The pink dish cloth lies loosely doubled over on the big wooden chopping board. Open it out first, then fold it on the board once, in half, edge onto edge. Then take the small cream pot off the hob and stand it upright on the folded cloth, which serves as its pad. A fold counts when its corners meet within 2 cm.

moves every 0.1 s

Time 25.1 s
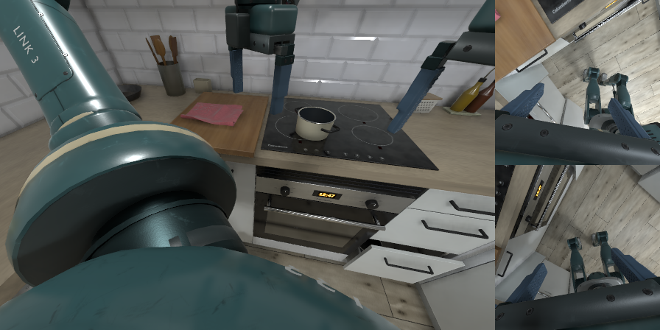C543 R557528285500600500557499418110e584486217 L502532329499600500557500418110e429490323

L500500500500500500460
L499502505501498500460
L496505513502494500460
L492510525504489500460
L489514538507483499460
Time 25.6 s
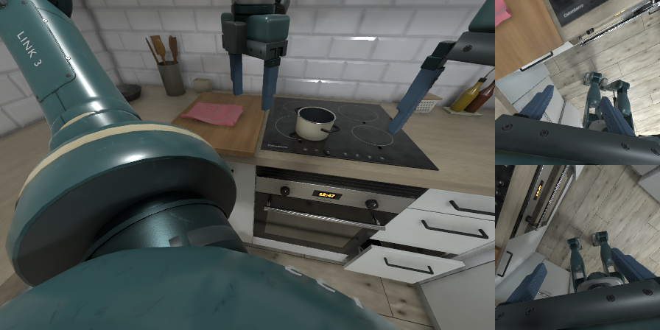C543 R557528285500600500557499418110e584486217 L500535336499600504566504425075e428492323

L486517548509479499463e491510501
L484519552509477500500e493507500
L484519553510477500500
L484520554510476500500
L484520554510476499500
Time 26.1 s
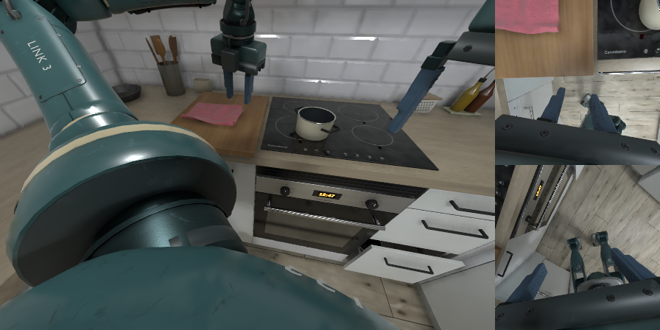C543 R557528285500600500557499418110e584486216 L492545363495598519590513459042e425497325

L483520553510476500500
L483519553510476500500
L483519553510477500500e511499509
L483519554510477499500e513500511
L483519554511476499500
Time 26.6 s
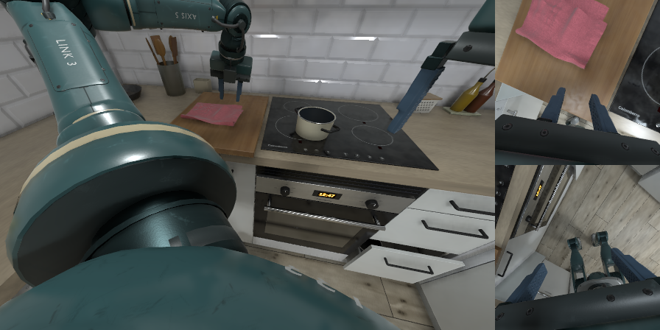C543 R557528285500600500557499418110e584486217 L482556391484594531599516503042e429498329

L483519553511476500500
L483520553510476500500
L484519553510476499500
L484520552510477499500
L484520552510477499500
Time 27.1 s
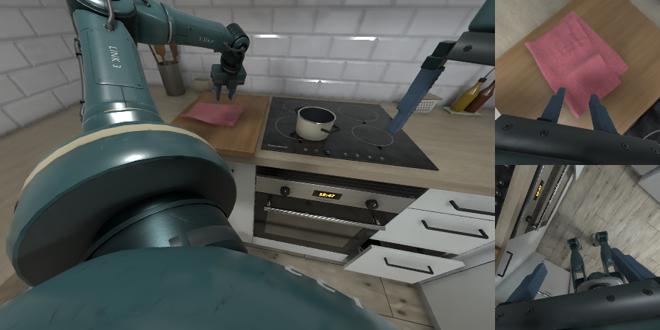C543 R557528285501600500557499418110e584486217 L473566418469587537588512546042e440502340

L484520552510477499500
L485519549510478499500
L487517544509480499500
L489515538507482499500
L492512529506487500500e538523514
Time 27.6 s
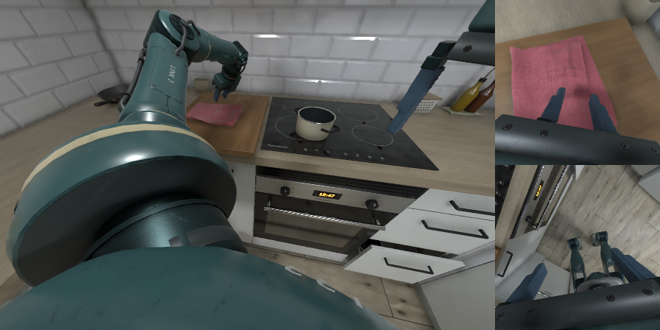C543 R557528285501600500557499418110e584486216 L464575440455582535565503576042e461512351

L496508520504492500500e529518508
L500503510
L501501503501499499500
hold
hold
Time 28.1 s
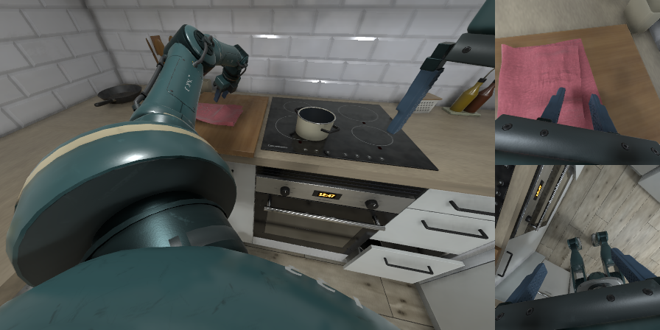C543 R557528285501600500557499418110e584486217 L463576444453581536561500580042e469517353

L499507503
L498514505
L498518506
L499516506
L500510504
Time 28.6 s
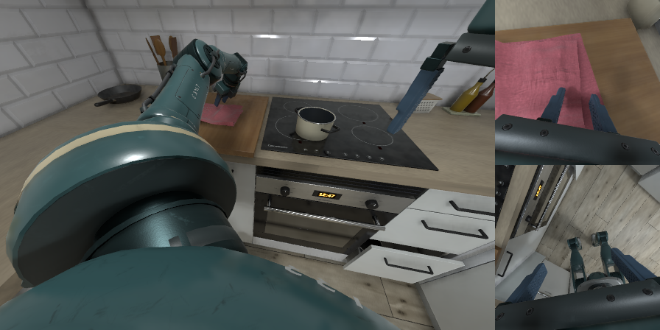C543 R557528285500600500557499418110e584487216 L462583446453581536561500579042e471523355

hold
hold
hold
L499501500
L499503500
L500504500
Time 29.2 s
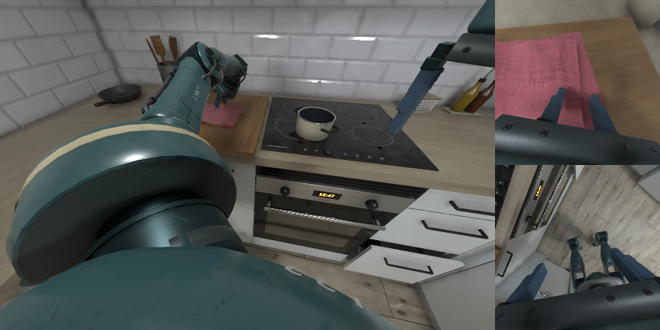C543 R557528285500600500557499418110e584487217 L462584446453581536561500579042e472524355

L501505500
L501505499e506497499
L500505499e510496499
L499503500e507497498
L499503500501500500500e501499501
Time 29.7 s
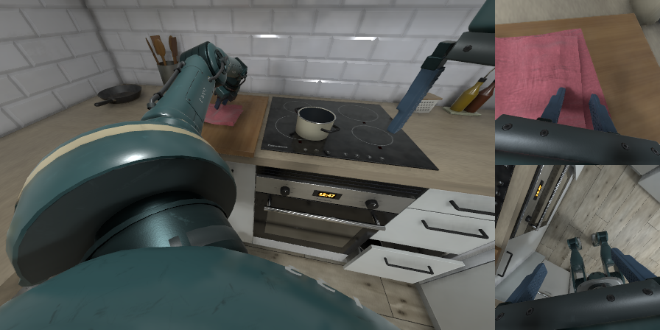C543 R557528285500600499557499418110e584487217 L462586446454581536561500579042e474524355

L500503500e497500500
hold
hold
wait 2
R500503500 L499499500
R500508500e500508500 Le499503499
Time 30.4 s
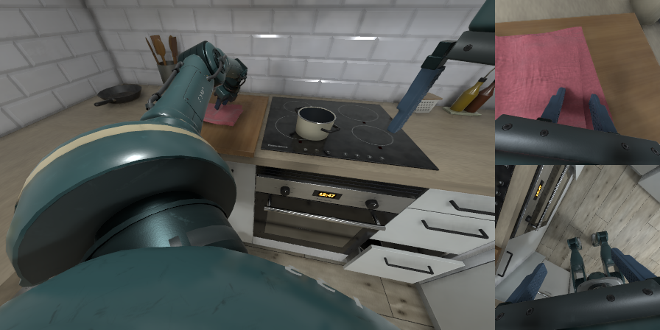C543 R557528285501600500557499418110e584487217 L462586446454581537561499579042e474523355

R500513500e500513500 Le498506499
R500514500e499516500 Le498508498
R500513500e499514500 Le499507498
R500511500e500511500 L500500500
Re500506500
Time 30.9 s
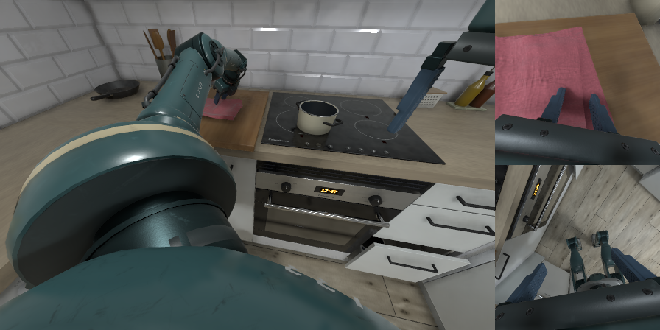C543 R557528285500600499557499418110e584486217 L462579446454581536561499579042e473520354

hold
hold
hold
R500501500
hold
L500502500
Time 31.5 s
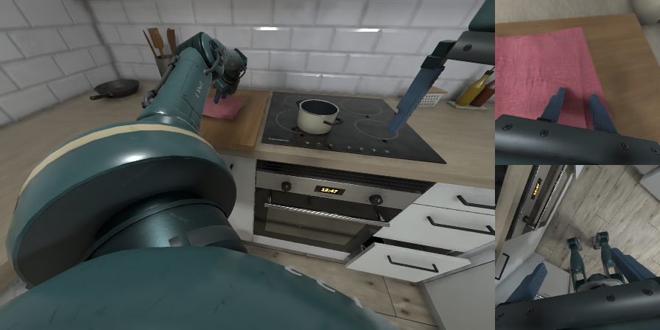C543 R557528285501600500557499418110e584486217 L462579446454581536561499579042e473520354

L500503500
L500505500
L500505500
L500505500
L500500500
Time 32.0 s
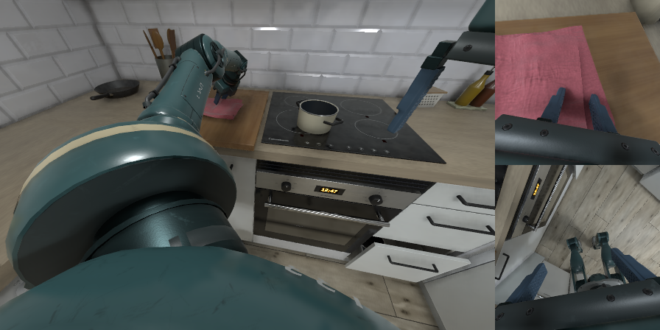C543 R557528285500600500557499418110e584487217 L462580447453580537561499579042e473521354

hold
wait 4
L500501500
L500502500
L500503500
hold
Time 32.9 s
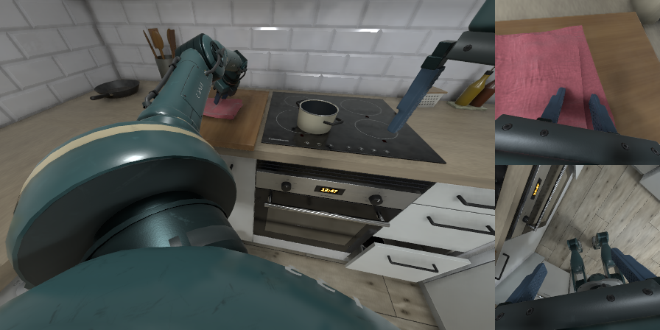C543 R557528285500600500557499418110e584487217 L462580446453581537561499579042e473521354

L500503500500500500460
L500503500500500500460
L500503500500500500461
hold
hold
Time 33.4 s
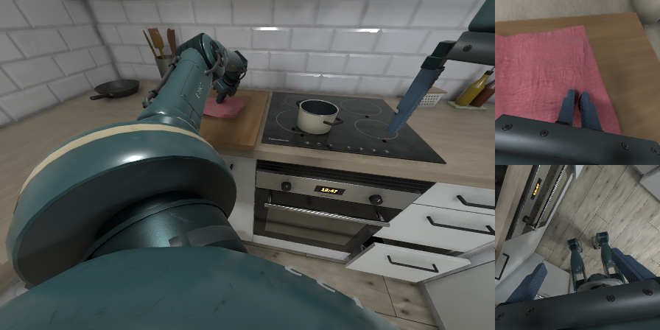C543 R557528285500600500557499418110e584487217 L462580446453580537561499579008e473520354

hold
L500503500
hold
L499504500
hold
hold
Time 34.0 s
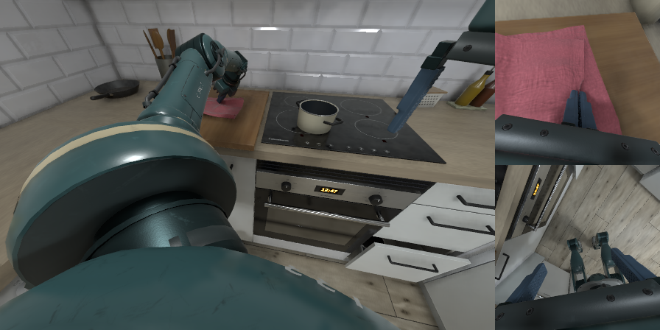C543 R557528285500600500557499418110e584487217 L462580447453580537561499579002e473520354

hold
L500496496
L500490491498498500500
L498481483496496501500
L496476475494493502500
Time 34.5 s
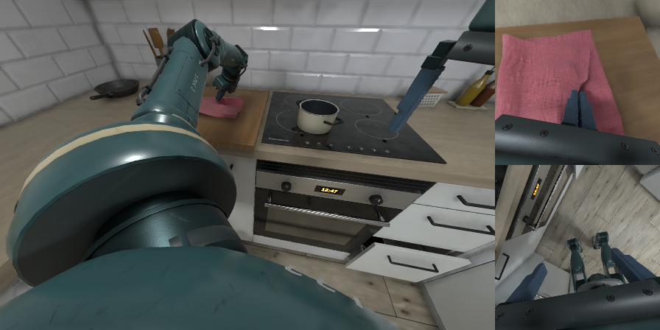C543 R557528285500600499557499418110e584487217 L462575441451581532558502581002e472515352

L492476468493490504500
L489481462491487505500
L487487457491486505500
L487492454492486504500
L486495453494486503500
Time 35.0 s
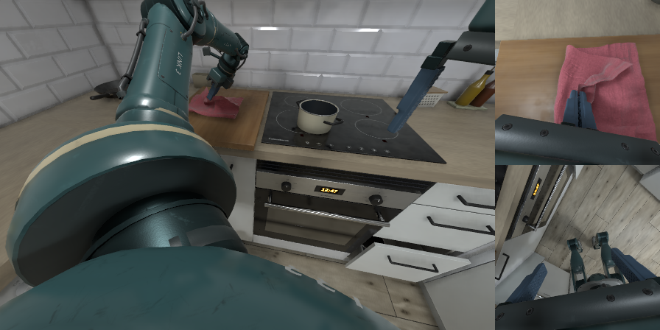C543 R557528285500600499557499418110e584487217 L456567420441580509538517591002e467503347

L486497454495486502500
L486500455496489501500
L486502456498492501500
L487503457499494500500
L488503459499494500500e477484481
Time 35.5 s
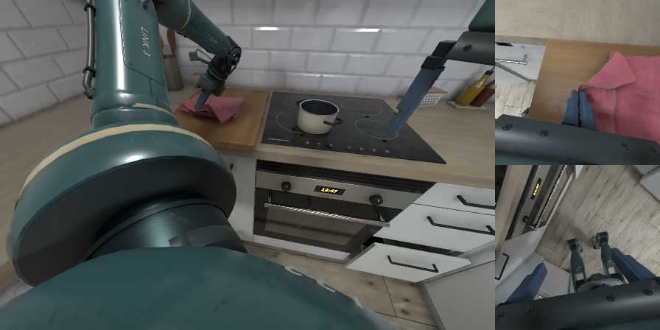C543 R557528285500600499557499418110e584487217 L450568397440580497523521595002e455491338

L490502468e477492486
L493502478500497500500e483496491
L497502489500498500500
hold
hold
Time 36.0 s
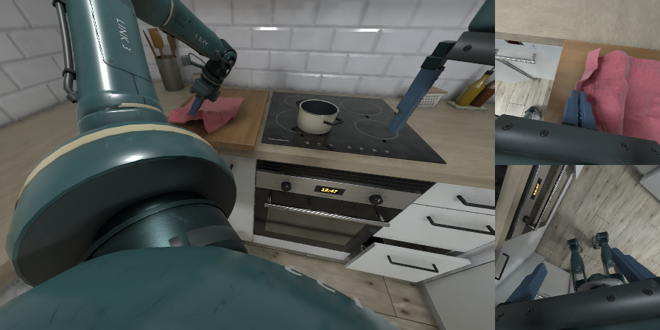C543 R557528285500600499557499418110e584487217 L447568389440580495519521596002e448489334

hold
hold
hold
hold
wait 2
L500500499
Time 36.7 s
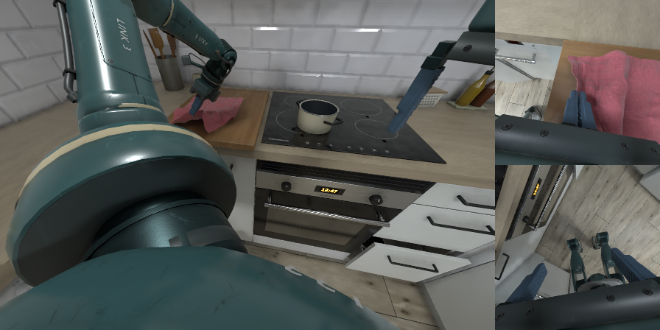C543 R557528285500600500557499418110e584487217 L448568389440580495520521596002e449489334

L499502495
L497504489
L496505484
L495506482499500501500e488499494
L495507481e483503495
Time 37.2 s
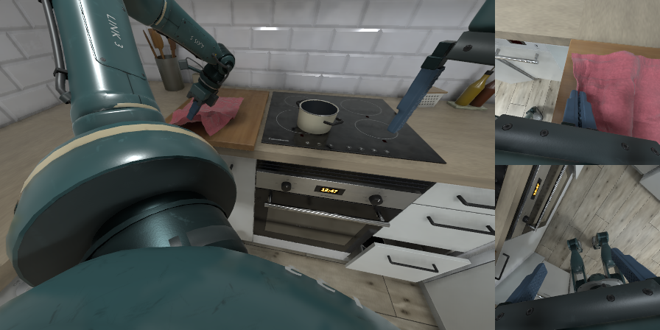C543 R557528285500600500557499418110e584487217 L446570383439579495520521596002e445487331

L494507481e485502494
L495507481
L495506482
L496506484499499500500
L496505486
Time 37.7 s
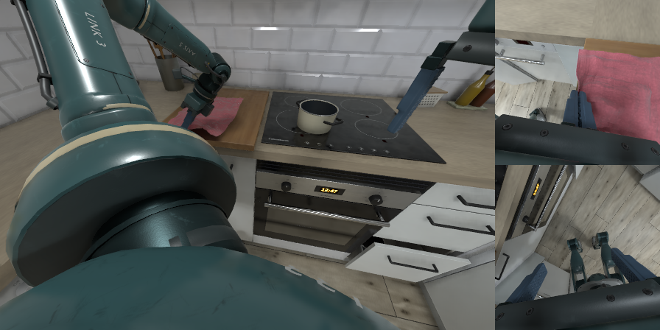C543 R557528285500600499557499418110e584487217 L444574374439579494520522595002e440487328

L498503492
L499501497
hold
hold
L500500500500500501538
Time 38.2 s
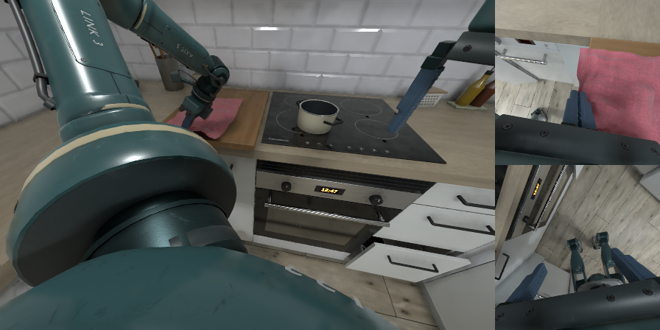C543 R557528285500600500557499418110e584487217 L443575372439579494519523595002e440486327

hold
L500500500500500500500
hold
hold
hold
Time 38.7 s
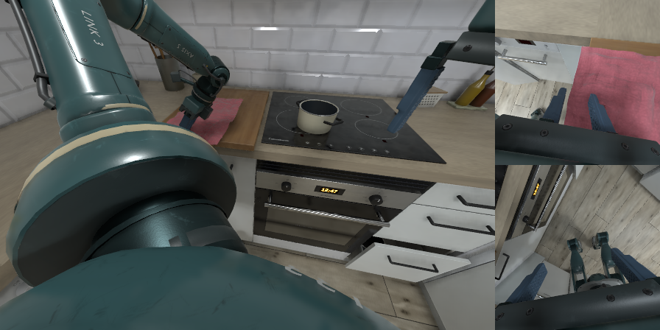C543 R557528285500600500557499418110e584487217 L443575372439579494519523595040e440486327

hold
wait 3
R500498500 L500498500
R500492500e500492500 L500492500e501492500
R500484500e500483500 L500484500e501483500
R500477500e500478500 L500477500e500478500
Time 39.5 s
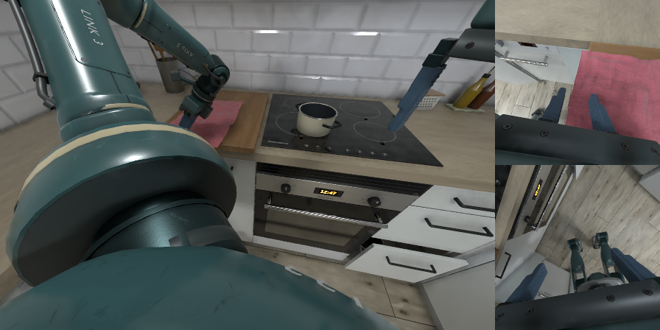C543 R557527285500600500557499418110e584488217 L443574372439579494519523596040e440487327

R500473500e499477500 L500473500e499476498
R500474500e499477500 L501474500e500476498
R500477500e499478500 L500477500e500478499
R500480500e500479500 L500480500e500479500
R500480500e500479500 L500480500e500479500
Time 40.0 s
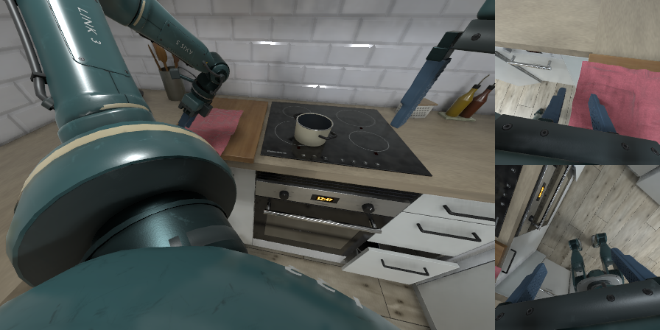C543 R557526285500600499557499418110e584487217 L443573372439579494519523596040e440486326

R500481500e501479500 L500481500e500480501
R500485500e502481500 L500485500e500482503
R500493500e502489500 Le501490503
hold
hold
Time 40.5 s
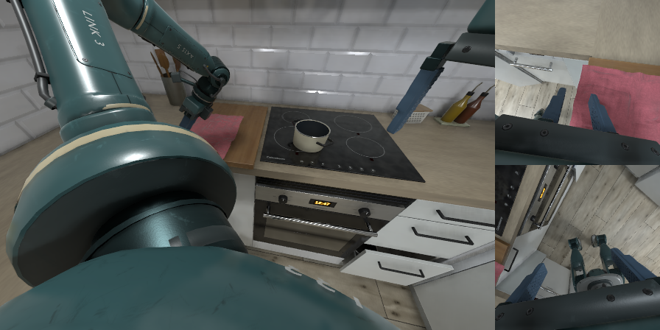C543 R557528285501600499557499418110e584486217 L443575372439579493519523595040e440486327

hold
hold
L499505496505500495520e484501491
L498511492511501489500e469503481
L497516489515501484500e461504471
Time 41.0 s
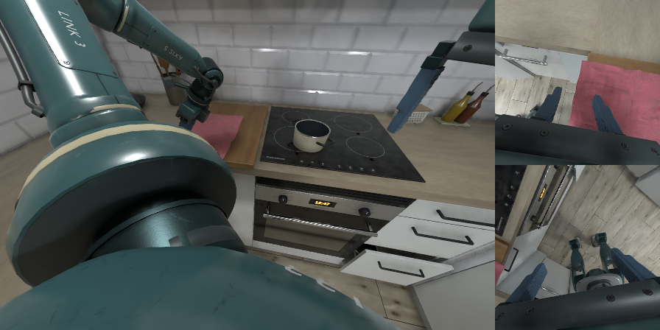C543 R557528285500600499557499418110e584487217 L443578370447585502522511597058e434487323

L497518487517501482500e459506465
L498519487518501481500e459509460
L498519487518501481500e460513457
L498518488518501481500e466514457
L499518491518501481500
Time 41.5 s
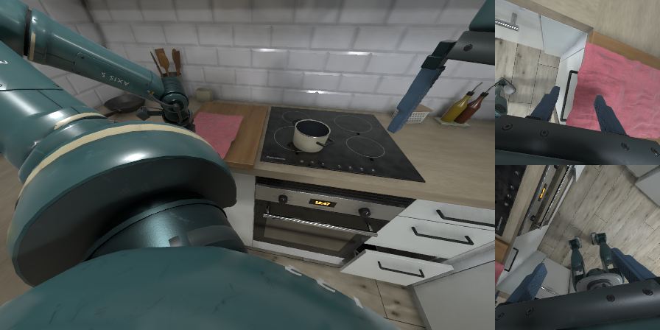C543 R557528285500600499557499418110e584487217 L442588363479592533521471593060e413492302

L501516496519503482500
L502514502519505484500
L502511506518505487500e479525474
L502509508517505489500e490514486
L502509508515505490500e492514491
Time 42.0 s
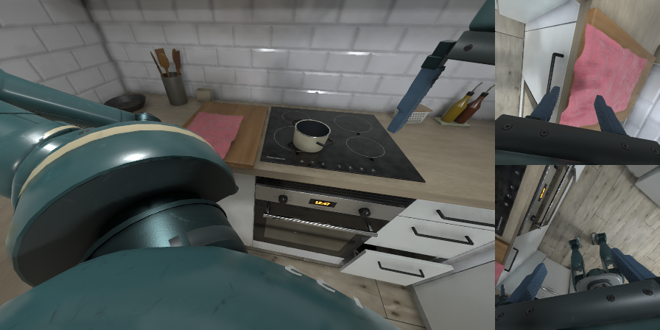C543 R557528285500600500557499418110e584486217 L443595365506578562516438577060e403502288

L502511508512504492500
L502513509509503494500
L502515510
L502514511
L502513510
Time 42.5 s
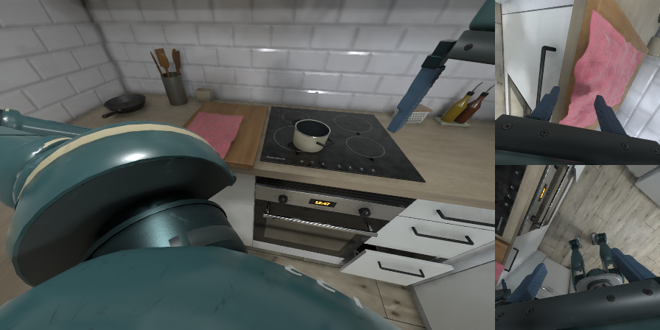C543 R557528285500600500557499418110e584486217 L444602370514571569514429569060e397516286

L501510508500500500500
hold
L500501501
hold
hold
L500500500500500500460
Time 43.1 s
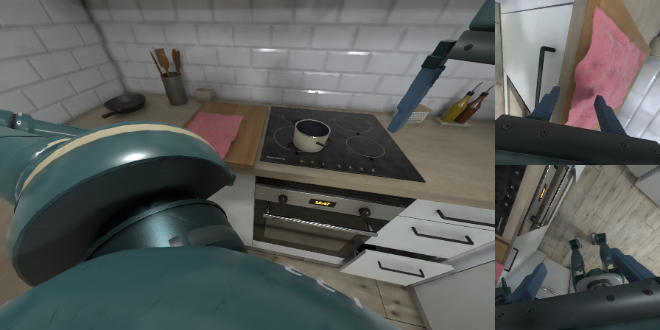C543 R557528285500600500557499418110e584486217 L445604371514571569514429569060e396519289

L500500500500500500460
L500500500500500500460
L500500500500500500460
L500500500500500500460
L500500500500500500467
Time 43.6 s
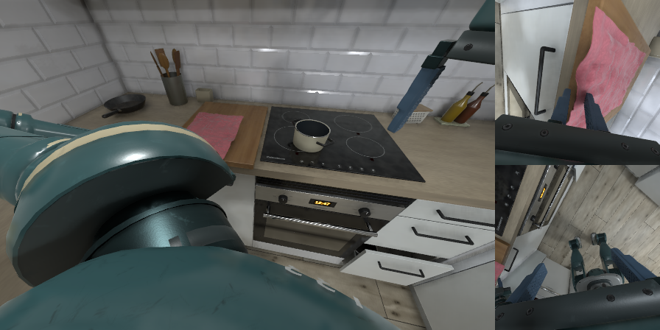C543 R557528285500600500557499418110e584486217 L445604371514571569514429569020e396519289

hold
hold
hold
hold
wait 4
L500494501495500501500e507482509
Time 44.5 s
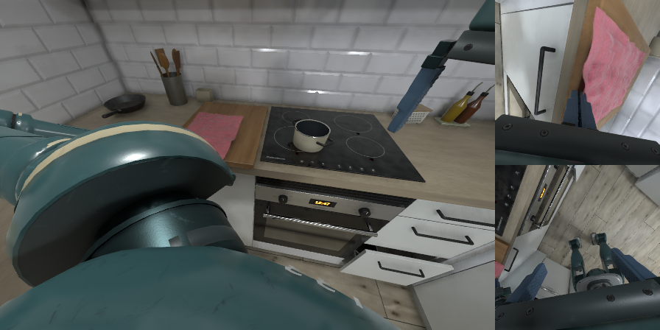C543 R557528285500600500557499418110e584486217 L445604371514571569514429569002e396519289

L500489502490500502500
L501486504486500503500e528445529
L502486505485500503500e538443532
L503488506488500502500e538454528
L503493506492500502500e530470521
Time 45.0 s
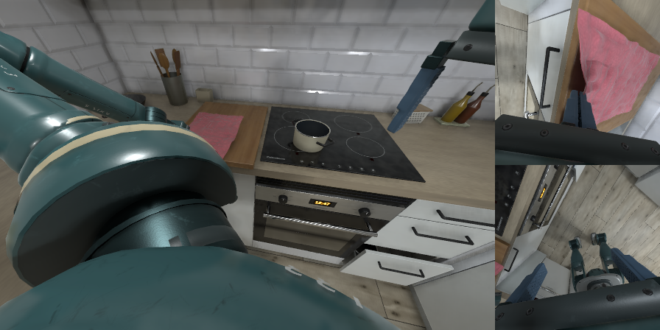C543 R557528285501600500557499418110e584486217 L445597373510585552517447583002e411495302

L501495506494500501500e527477518
L501496506495500501500e530478518
L501496507495500501500e531480517
L502496506495500501500e529483516
L502494510494500501500e512495509
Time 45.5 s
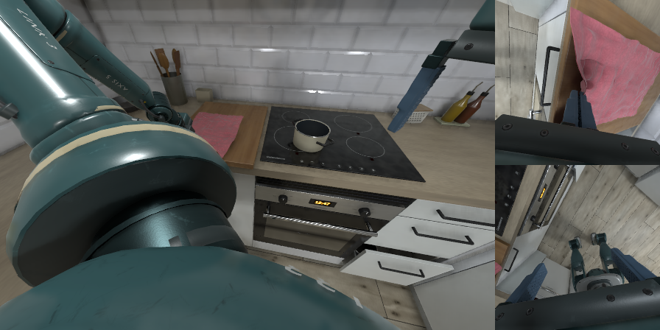C543 R557528285500600500557499418110e584486217 L446595376508590543518456588002e426484311

L502492515490500502500e486514503
L505491519486500502500e476526506
L506490523485500502500
L507491528487501502500
L509492534
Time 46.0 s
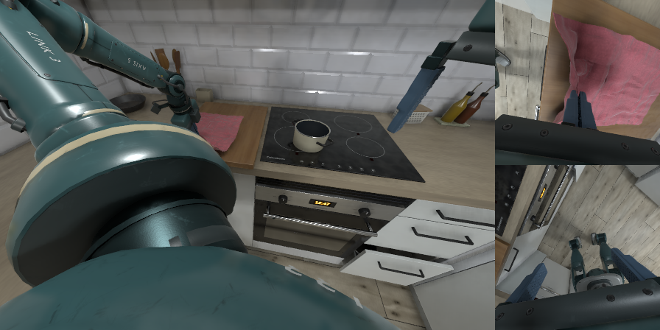C543 R557528285500600500557499418110e584487217 L448591388505597523519477595002e420494318

L509494538498500501500
L508496541
L509498543501500501500
L509500544503499502500
L509500544506499503500
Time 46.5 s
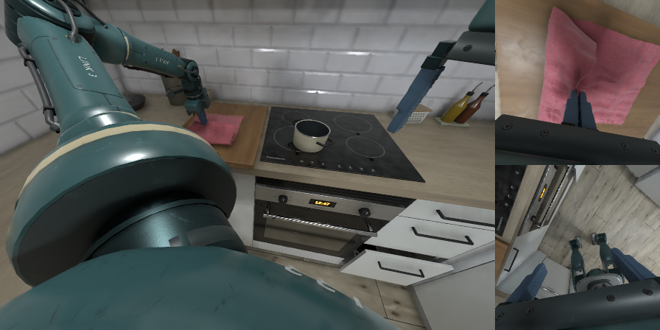C543 R557528285501600500557499418110e584487217 L453589409503598522519478596002e425506332

L510500544507499503500
L510501543507499503500
L508502537506499502500
L507502532506499502500
L507500528505500502500
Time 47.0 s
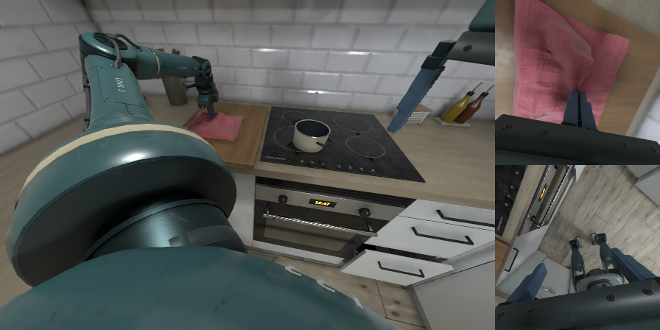C543 R557528285501600500557499418110e584486217 L457590429498595532518469593002e432520343

L506501524504500502500
L505501519503500501500
L504500511
L503499504501500500500
hold
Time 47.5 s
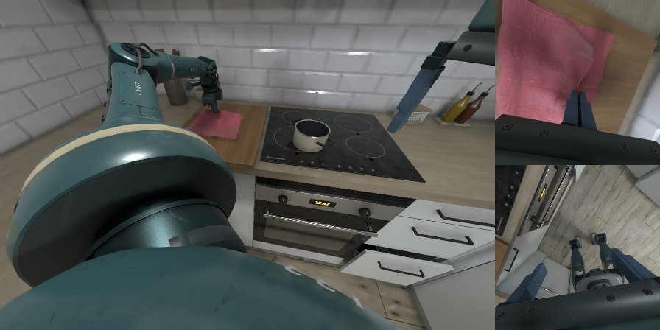C543 R557528285501600500557499418110e584487217 L458590437496593535519466592002e439523348

hold
hold
hold
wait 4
L501503506502500500500
L502505512503500500500
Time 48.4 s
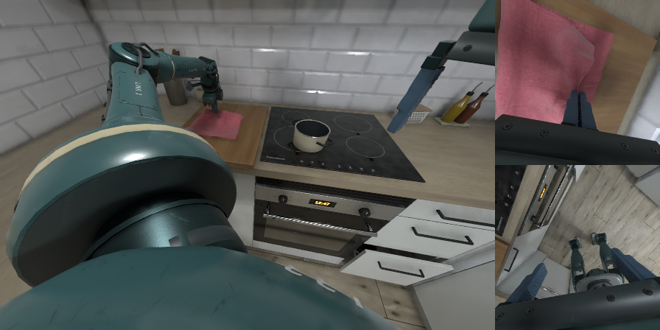C543 R557528285500600500557499418110e584487217 L459591438496593536519465592002e439523348

L504507516504499500500
L505508518505499500500
L505508520505500500500
L504508520505500500500
L504508518505500500500
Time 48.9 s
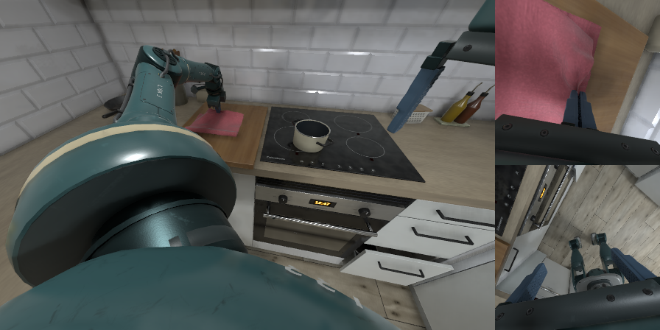C543 R557528285501600500557499418110e584486217 L460594447495590543518458589002e449526352

L504506514504500500500
L502503508
L501501503501499500500
hold
hold
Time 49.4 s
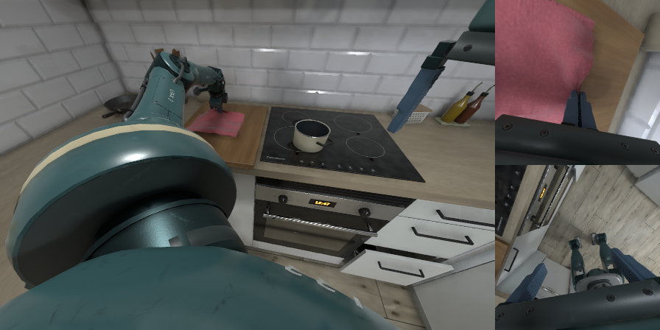C543 R557528285500600500557499418110e584487217 L461596451495588547517455587002e454528354

hold
L499500500500500500523
hold
L500500500
hold
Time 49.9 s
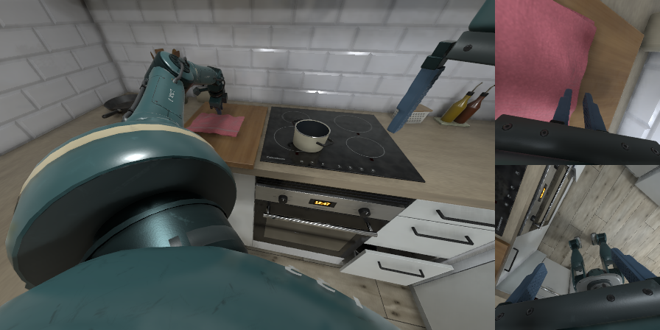C543 R557528285500600500557499418110e584487217 L461596451495588547517455587025e454528354

L500499500
L500494500
L500487499500500500540
L500478497499501500540
L500472493498501499540
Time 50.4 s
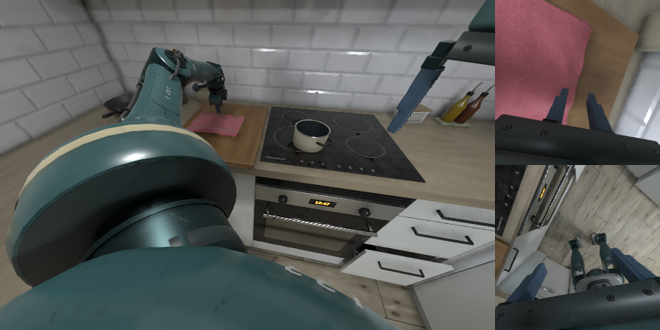C543 R557528285500600499557499418110e584487217 L461591451495588546518455588037e452526353

L502468484494502495540
L505466474490504492540
L506464468487505491540
L506464466486505491540
L506466467486505491537e486496492
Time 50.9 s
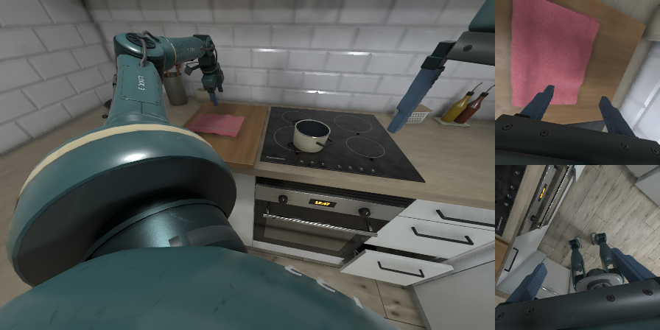C543 R557528285500600499557499418110e584487217 L464573438509595530518468593082e442519348

L506470470487504491500
L504478477490503493500
L503485485494502496500
L502492492497501498500
hold
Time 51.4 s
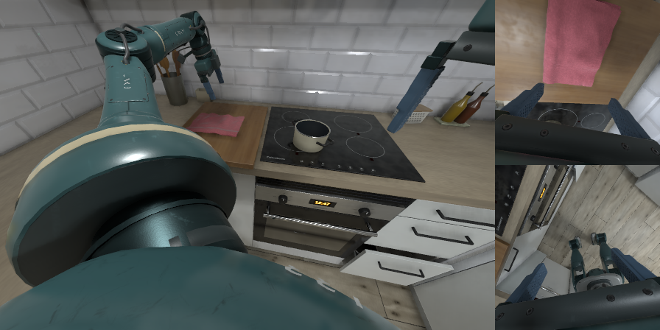C543 R557528285500600499557499418110e584487217 L466563428521597516519480596110e439518346

hold
hold
L507502497500502501460
L516503493500503501460
L528505487500505502460
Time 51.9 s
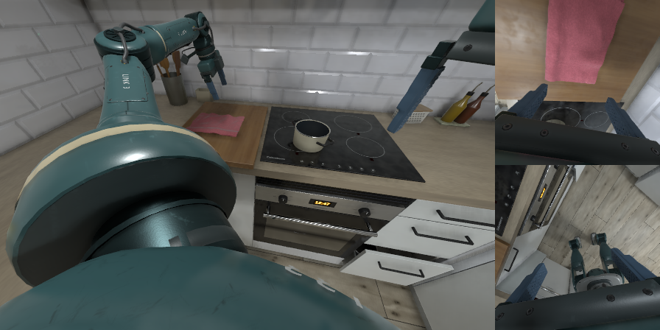C543 R557528285500600499557499418110e584486217 L471564426520597515523481595094e439518346

L538508482499506503460
L545509479499508503465
L549509478500508503500
L550509478500508503500
L550509477500509503500
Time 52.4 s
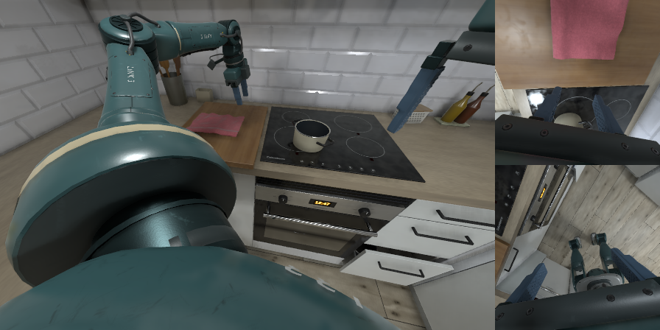C543 R557528285501600500557499418110e584487217 L495568415516598512537483591055e443513346

L550510477499509503500
L550510478499508503500
L549510478500508503500
L549510478500509502500
L550509477499509502500
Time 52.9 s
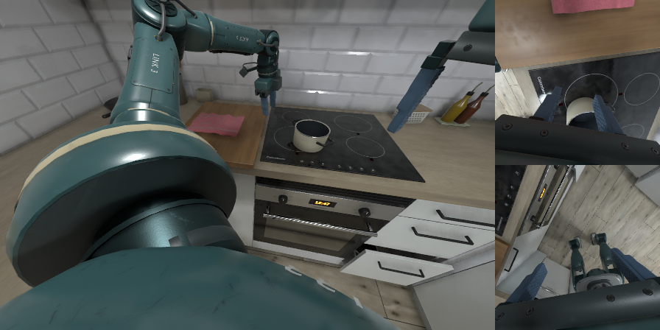C543 R557528285501600500557499418110e584487217 L521573404512599509552486584055e458507348

L550509478499508503500
L549510478500508503500
L548510478500509503500
L546509479500508503500
L543508481500507502500
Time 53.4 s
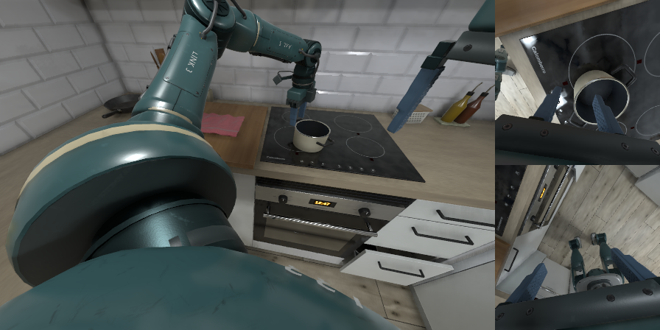C543 R557528285501600500557499418110e584486217 L546578393507599507564490576055e480505348

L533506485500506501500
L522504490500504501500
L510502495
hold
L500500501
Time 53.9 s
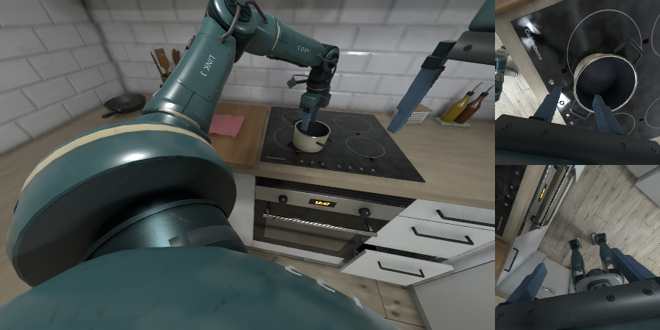C543 R557528285501600500557499418110e584486217 L554580389506600507568491573055e490506346

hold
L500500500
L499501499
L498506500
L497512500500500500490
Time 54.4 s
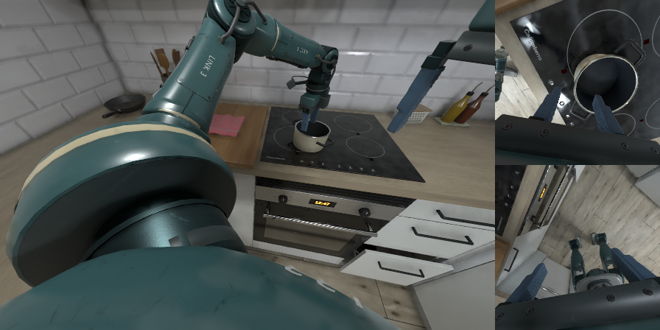C543 R557528285500600500557499418110e584487217 L554581389506600507568491573055e490506346

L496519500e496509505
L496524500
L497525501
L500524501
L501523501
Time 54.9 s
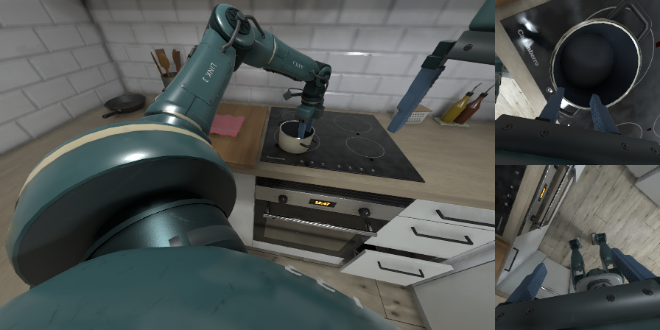C543 R557527285501600500557499418110e584487217 L553590390506600507568491573045e490510349

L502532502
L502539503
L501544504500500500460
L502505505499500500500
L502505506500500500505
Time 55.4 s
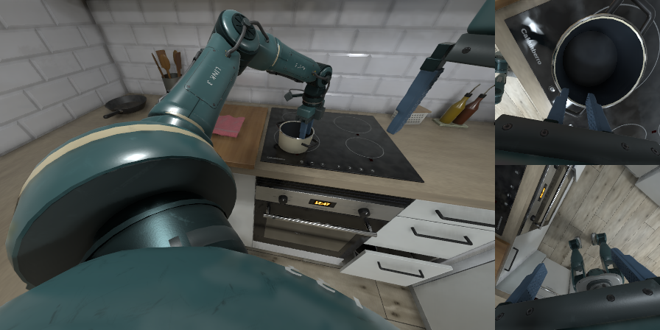C543 R557528285501600500557499418110e584486217 L554590390504600504568494573026e492512349

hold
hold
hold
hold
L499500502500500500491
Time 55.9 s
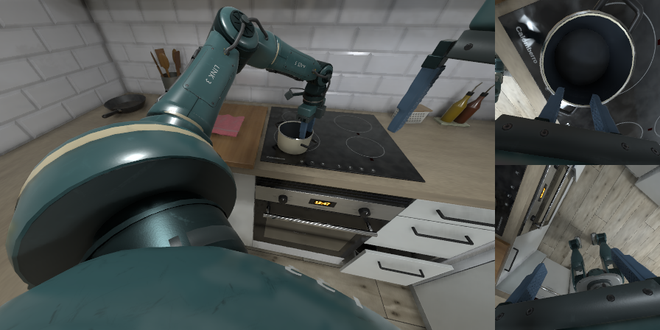C543 R557527285501600500557499418110e584486217 L554590390506600505568492573045e491511348

L498493502501500500509
L497485501
L493481498501499500500
L482486495501497500500
L472495493501495500500
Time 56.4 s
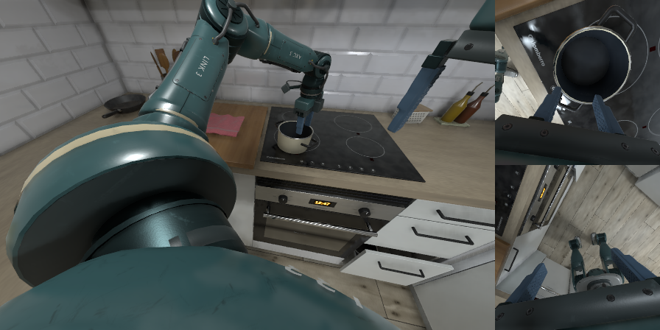C543 R557528285500600500557499418110e584487217 L548584389506600507566491575055e486507348

L466501491501494499500
L468502491501494499500
L475502493500496500500
L483502495500497501500
L491501498
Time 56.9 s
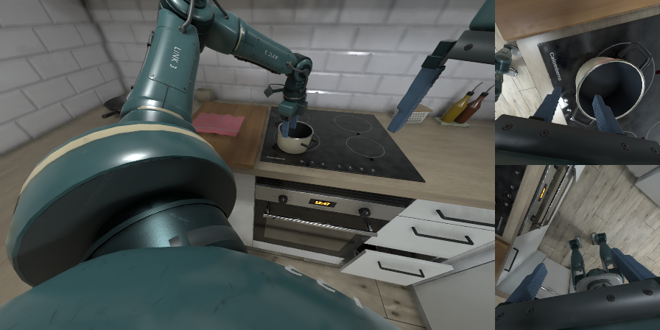C543 R557528285500600499557499418110e584487217 L536585385506599508560490579055e471503347

hold
hold
hold
L501507500500500500490
L502514501
L502520502
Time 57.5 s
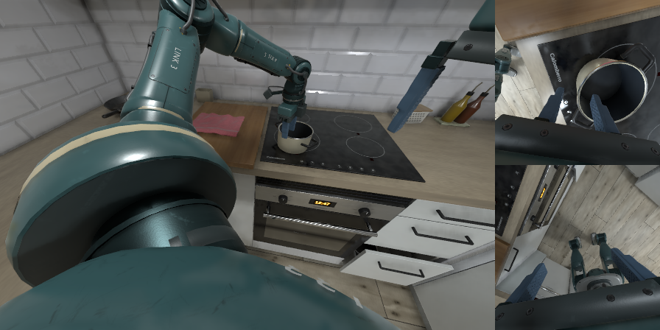C543 R557528285501600500557499418110e584486217 L536587385506599508560490580045e472503348

L502523503
L502524502
L503524502500501499500
L503521502
L501516501499500500500
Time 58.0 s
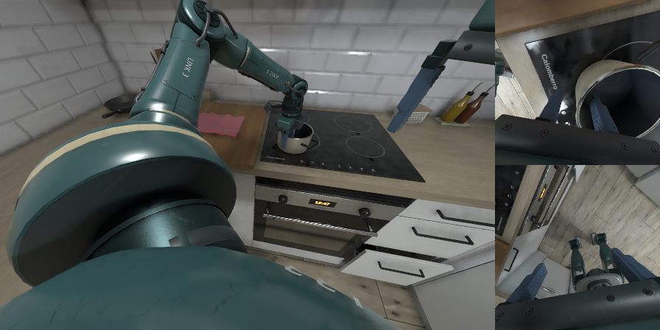C543 R557528285501600500557499418110e584486217 L537599386506599508560490579045e475509350

L501509501
hold
hold
L500499499500500500460
L500500499500500500460
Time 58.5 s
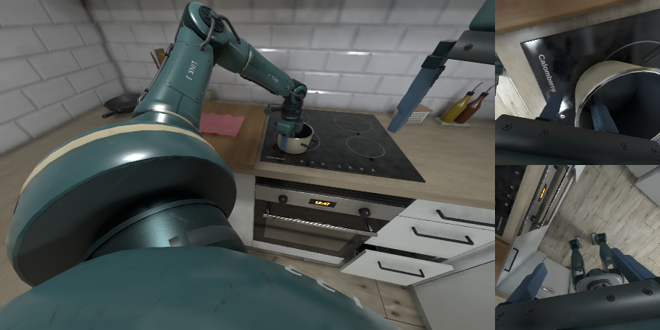C543 R557528285500600500557499418110e584486217 L537601386506600507560490579044e477510350

L500500500500500500460
L500500500500500500466
hold
L500500500
hold
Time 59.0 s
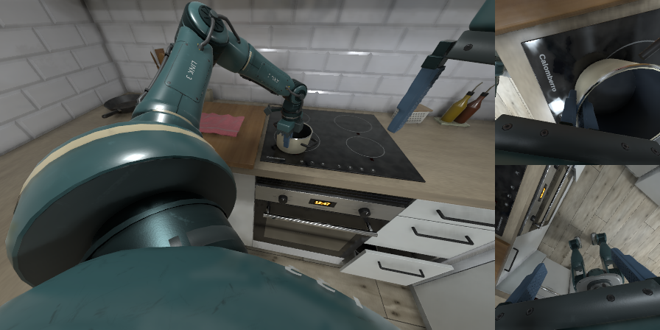C543 R557528285500600500557499418110e584487217 L537601386506600507560491579004e477510350

hold
hold
hold
L498492501
L496484502
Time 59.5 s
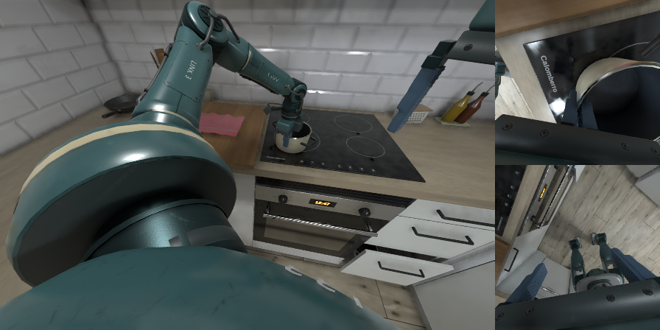C543 R557528285500600499557499418110e584486216 L536600386505600506560492579004e476509350

L495473503502500499500
L492466504
L486467507502500499500
L478473510
L466483515e465503499
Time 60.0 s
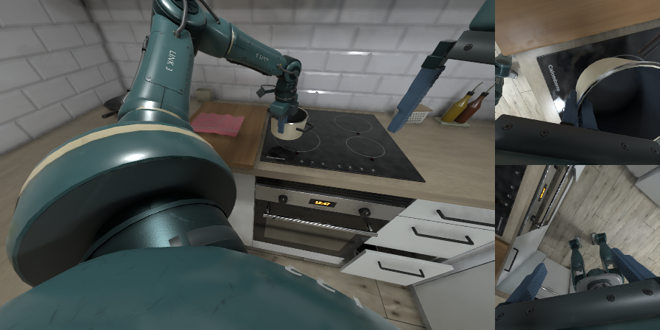C543 R557528285500600499557499418110e584486216 L529586390506600508560490579004e467505348

L456490519
L450495521
L451496522502500499500
L450496522
L450496522
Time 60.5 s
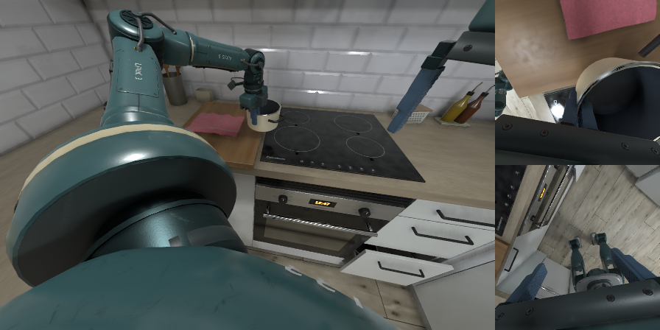C543 R557528285500600499557499418110e584487216 L503584400507599508560490579004e446512347

L450496523
L450496523
L449496522
L449496522
L450496522
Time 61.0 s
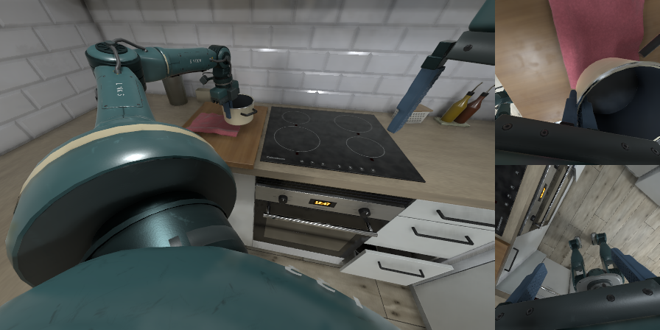C543 R557528285500600499557499418110e584487216 L476583411507600507560490579004e433523344

L450496523
L452497521
L456498519502499500500
L467502516
L477508512
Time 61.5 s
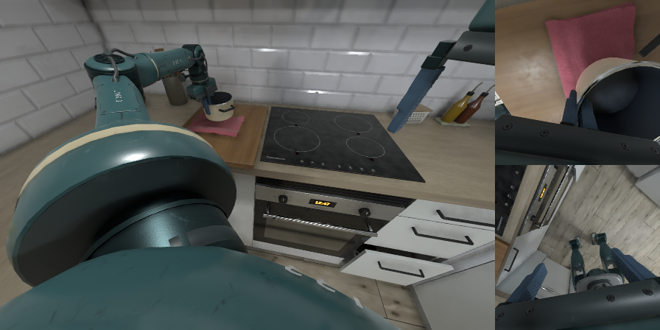C543 R557528285500600499557499418110e584487217 L455585420507600507560490579004e430527343

L484513508
L488515507
L491514506502500500500
L493512505
L496506504
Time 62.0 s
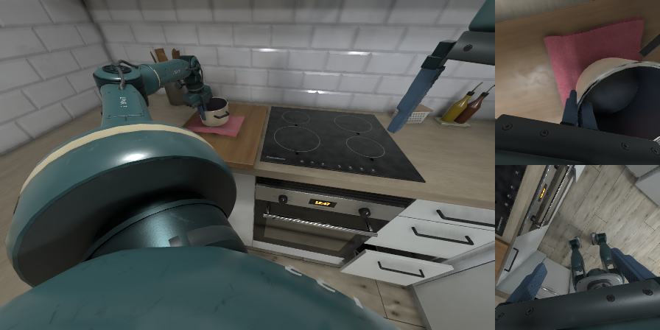C543 R557528285500600499557499418110e584487216 L449593422506600508560490579004e430532344

L499501502
hold
hold
hold
hold
L500499501502500499500
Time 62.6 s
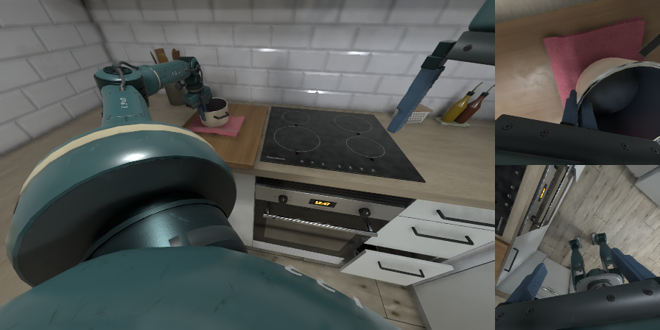C543 R557528285500600499557499418110e584487216 L449593422506600508560490579004e430532344

L500501501
L501501501
L501503501
L501503502
L501503501
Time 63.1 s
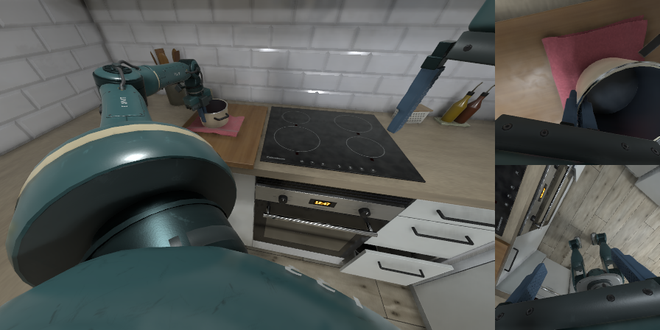C543 R557528285500600499557499418110e584487216 L449595422506599509560489579004e430532344

L501503501
L500502501
L500503501
L500502502
L500498500
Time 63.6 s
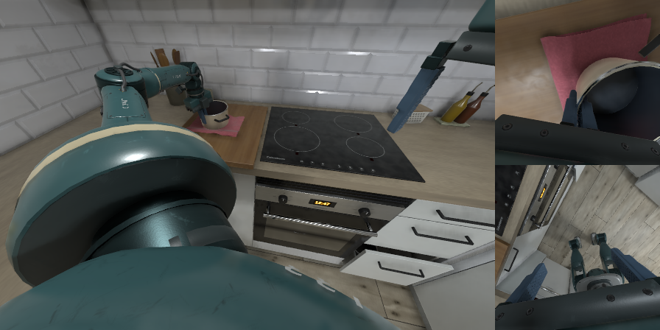C543 R557528285500600500557499418110e584487217 L449597422506599509560489579004e430533344

hold
hold
hold
hold
L501498502
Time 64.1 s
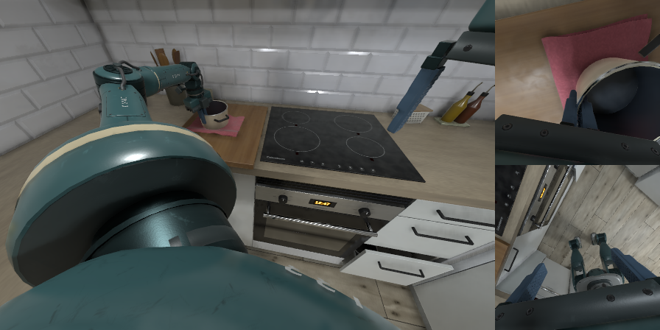C543 R557528285500600499557499418110e584487216 L449597422506599509560489579004e430532344

L501500502500500500536
hold
hold
L500500501
L500500501
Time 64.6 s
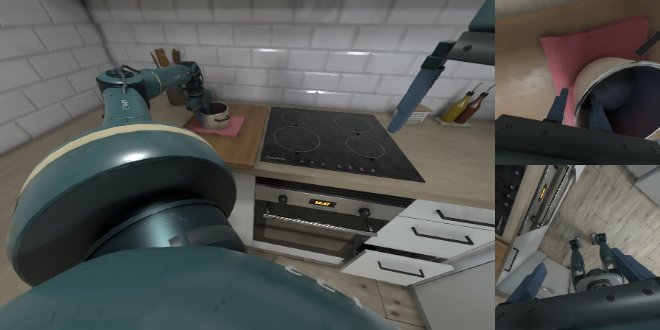C543 R557528285500600500557499418110e584487217 L449597423506599509560489579037e430534344

hold
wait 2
L500498500
L500491499
L499480498
L498468496
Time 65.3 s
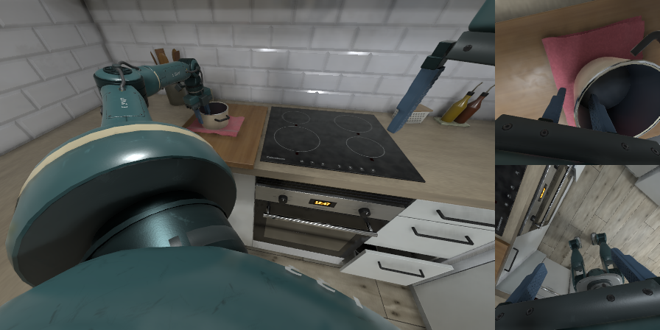C543 R557528285500600499557499418110e584487217 L449593422506599509560489579040e430531344

L498461493
L499459485
L501463476
L503469467
L504476462
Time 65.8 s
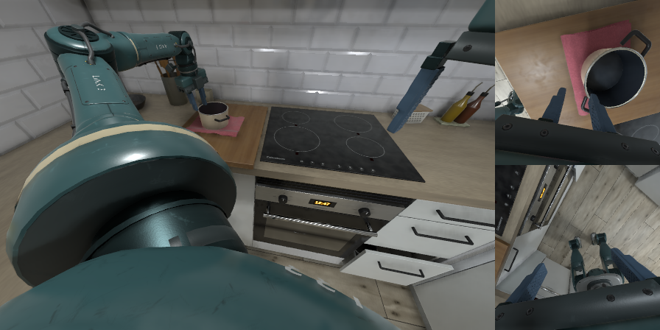C543 R557528285500600499557499418110e584487217 L449573413506599510560489579040e424514336

L503484468499500500500
L502490479
L502495490
hold
hold
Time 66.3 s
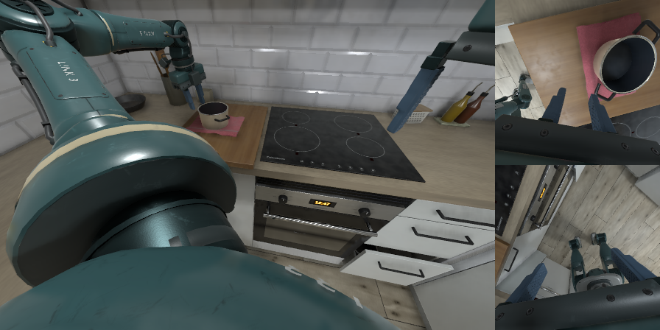C543 R557528285500600499557499418110e584487217 L450568403506599509560489579040e420507328

hold
hold
hold
hold
hold
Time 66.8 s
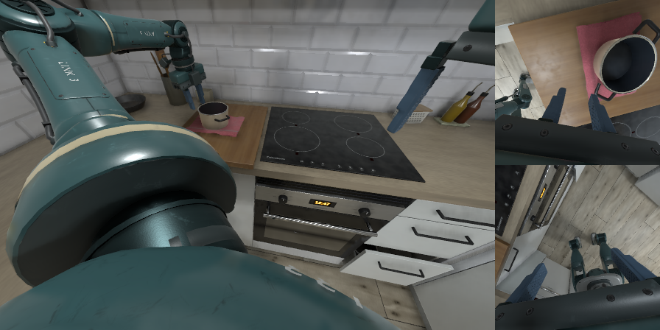C543 R557528285500600500557499418110e584487217 L450568403506599509560489579040e420507328

hold
hold
hold
hold
hold
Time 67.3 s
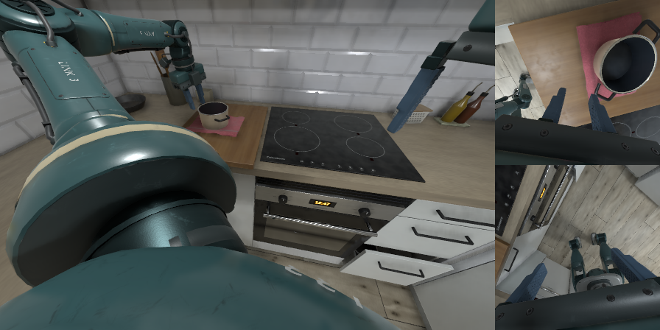C543 R557528285500600500557499418110e584487217 L450568403506599509560489579040e420507328

done
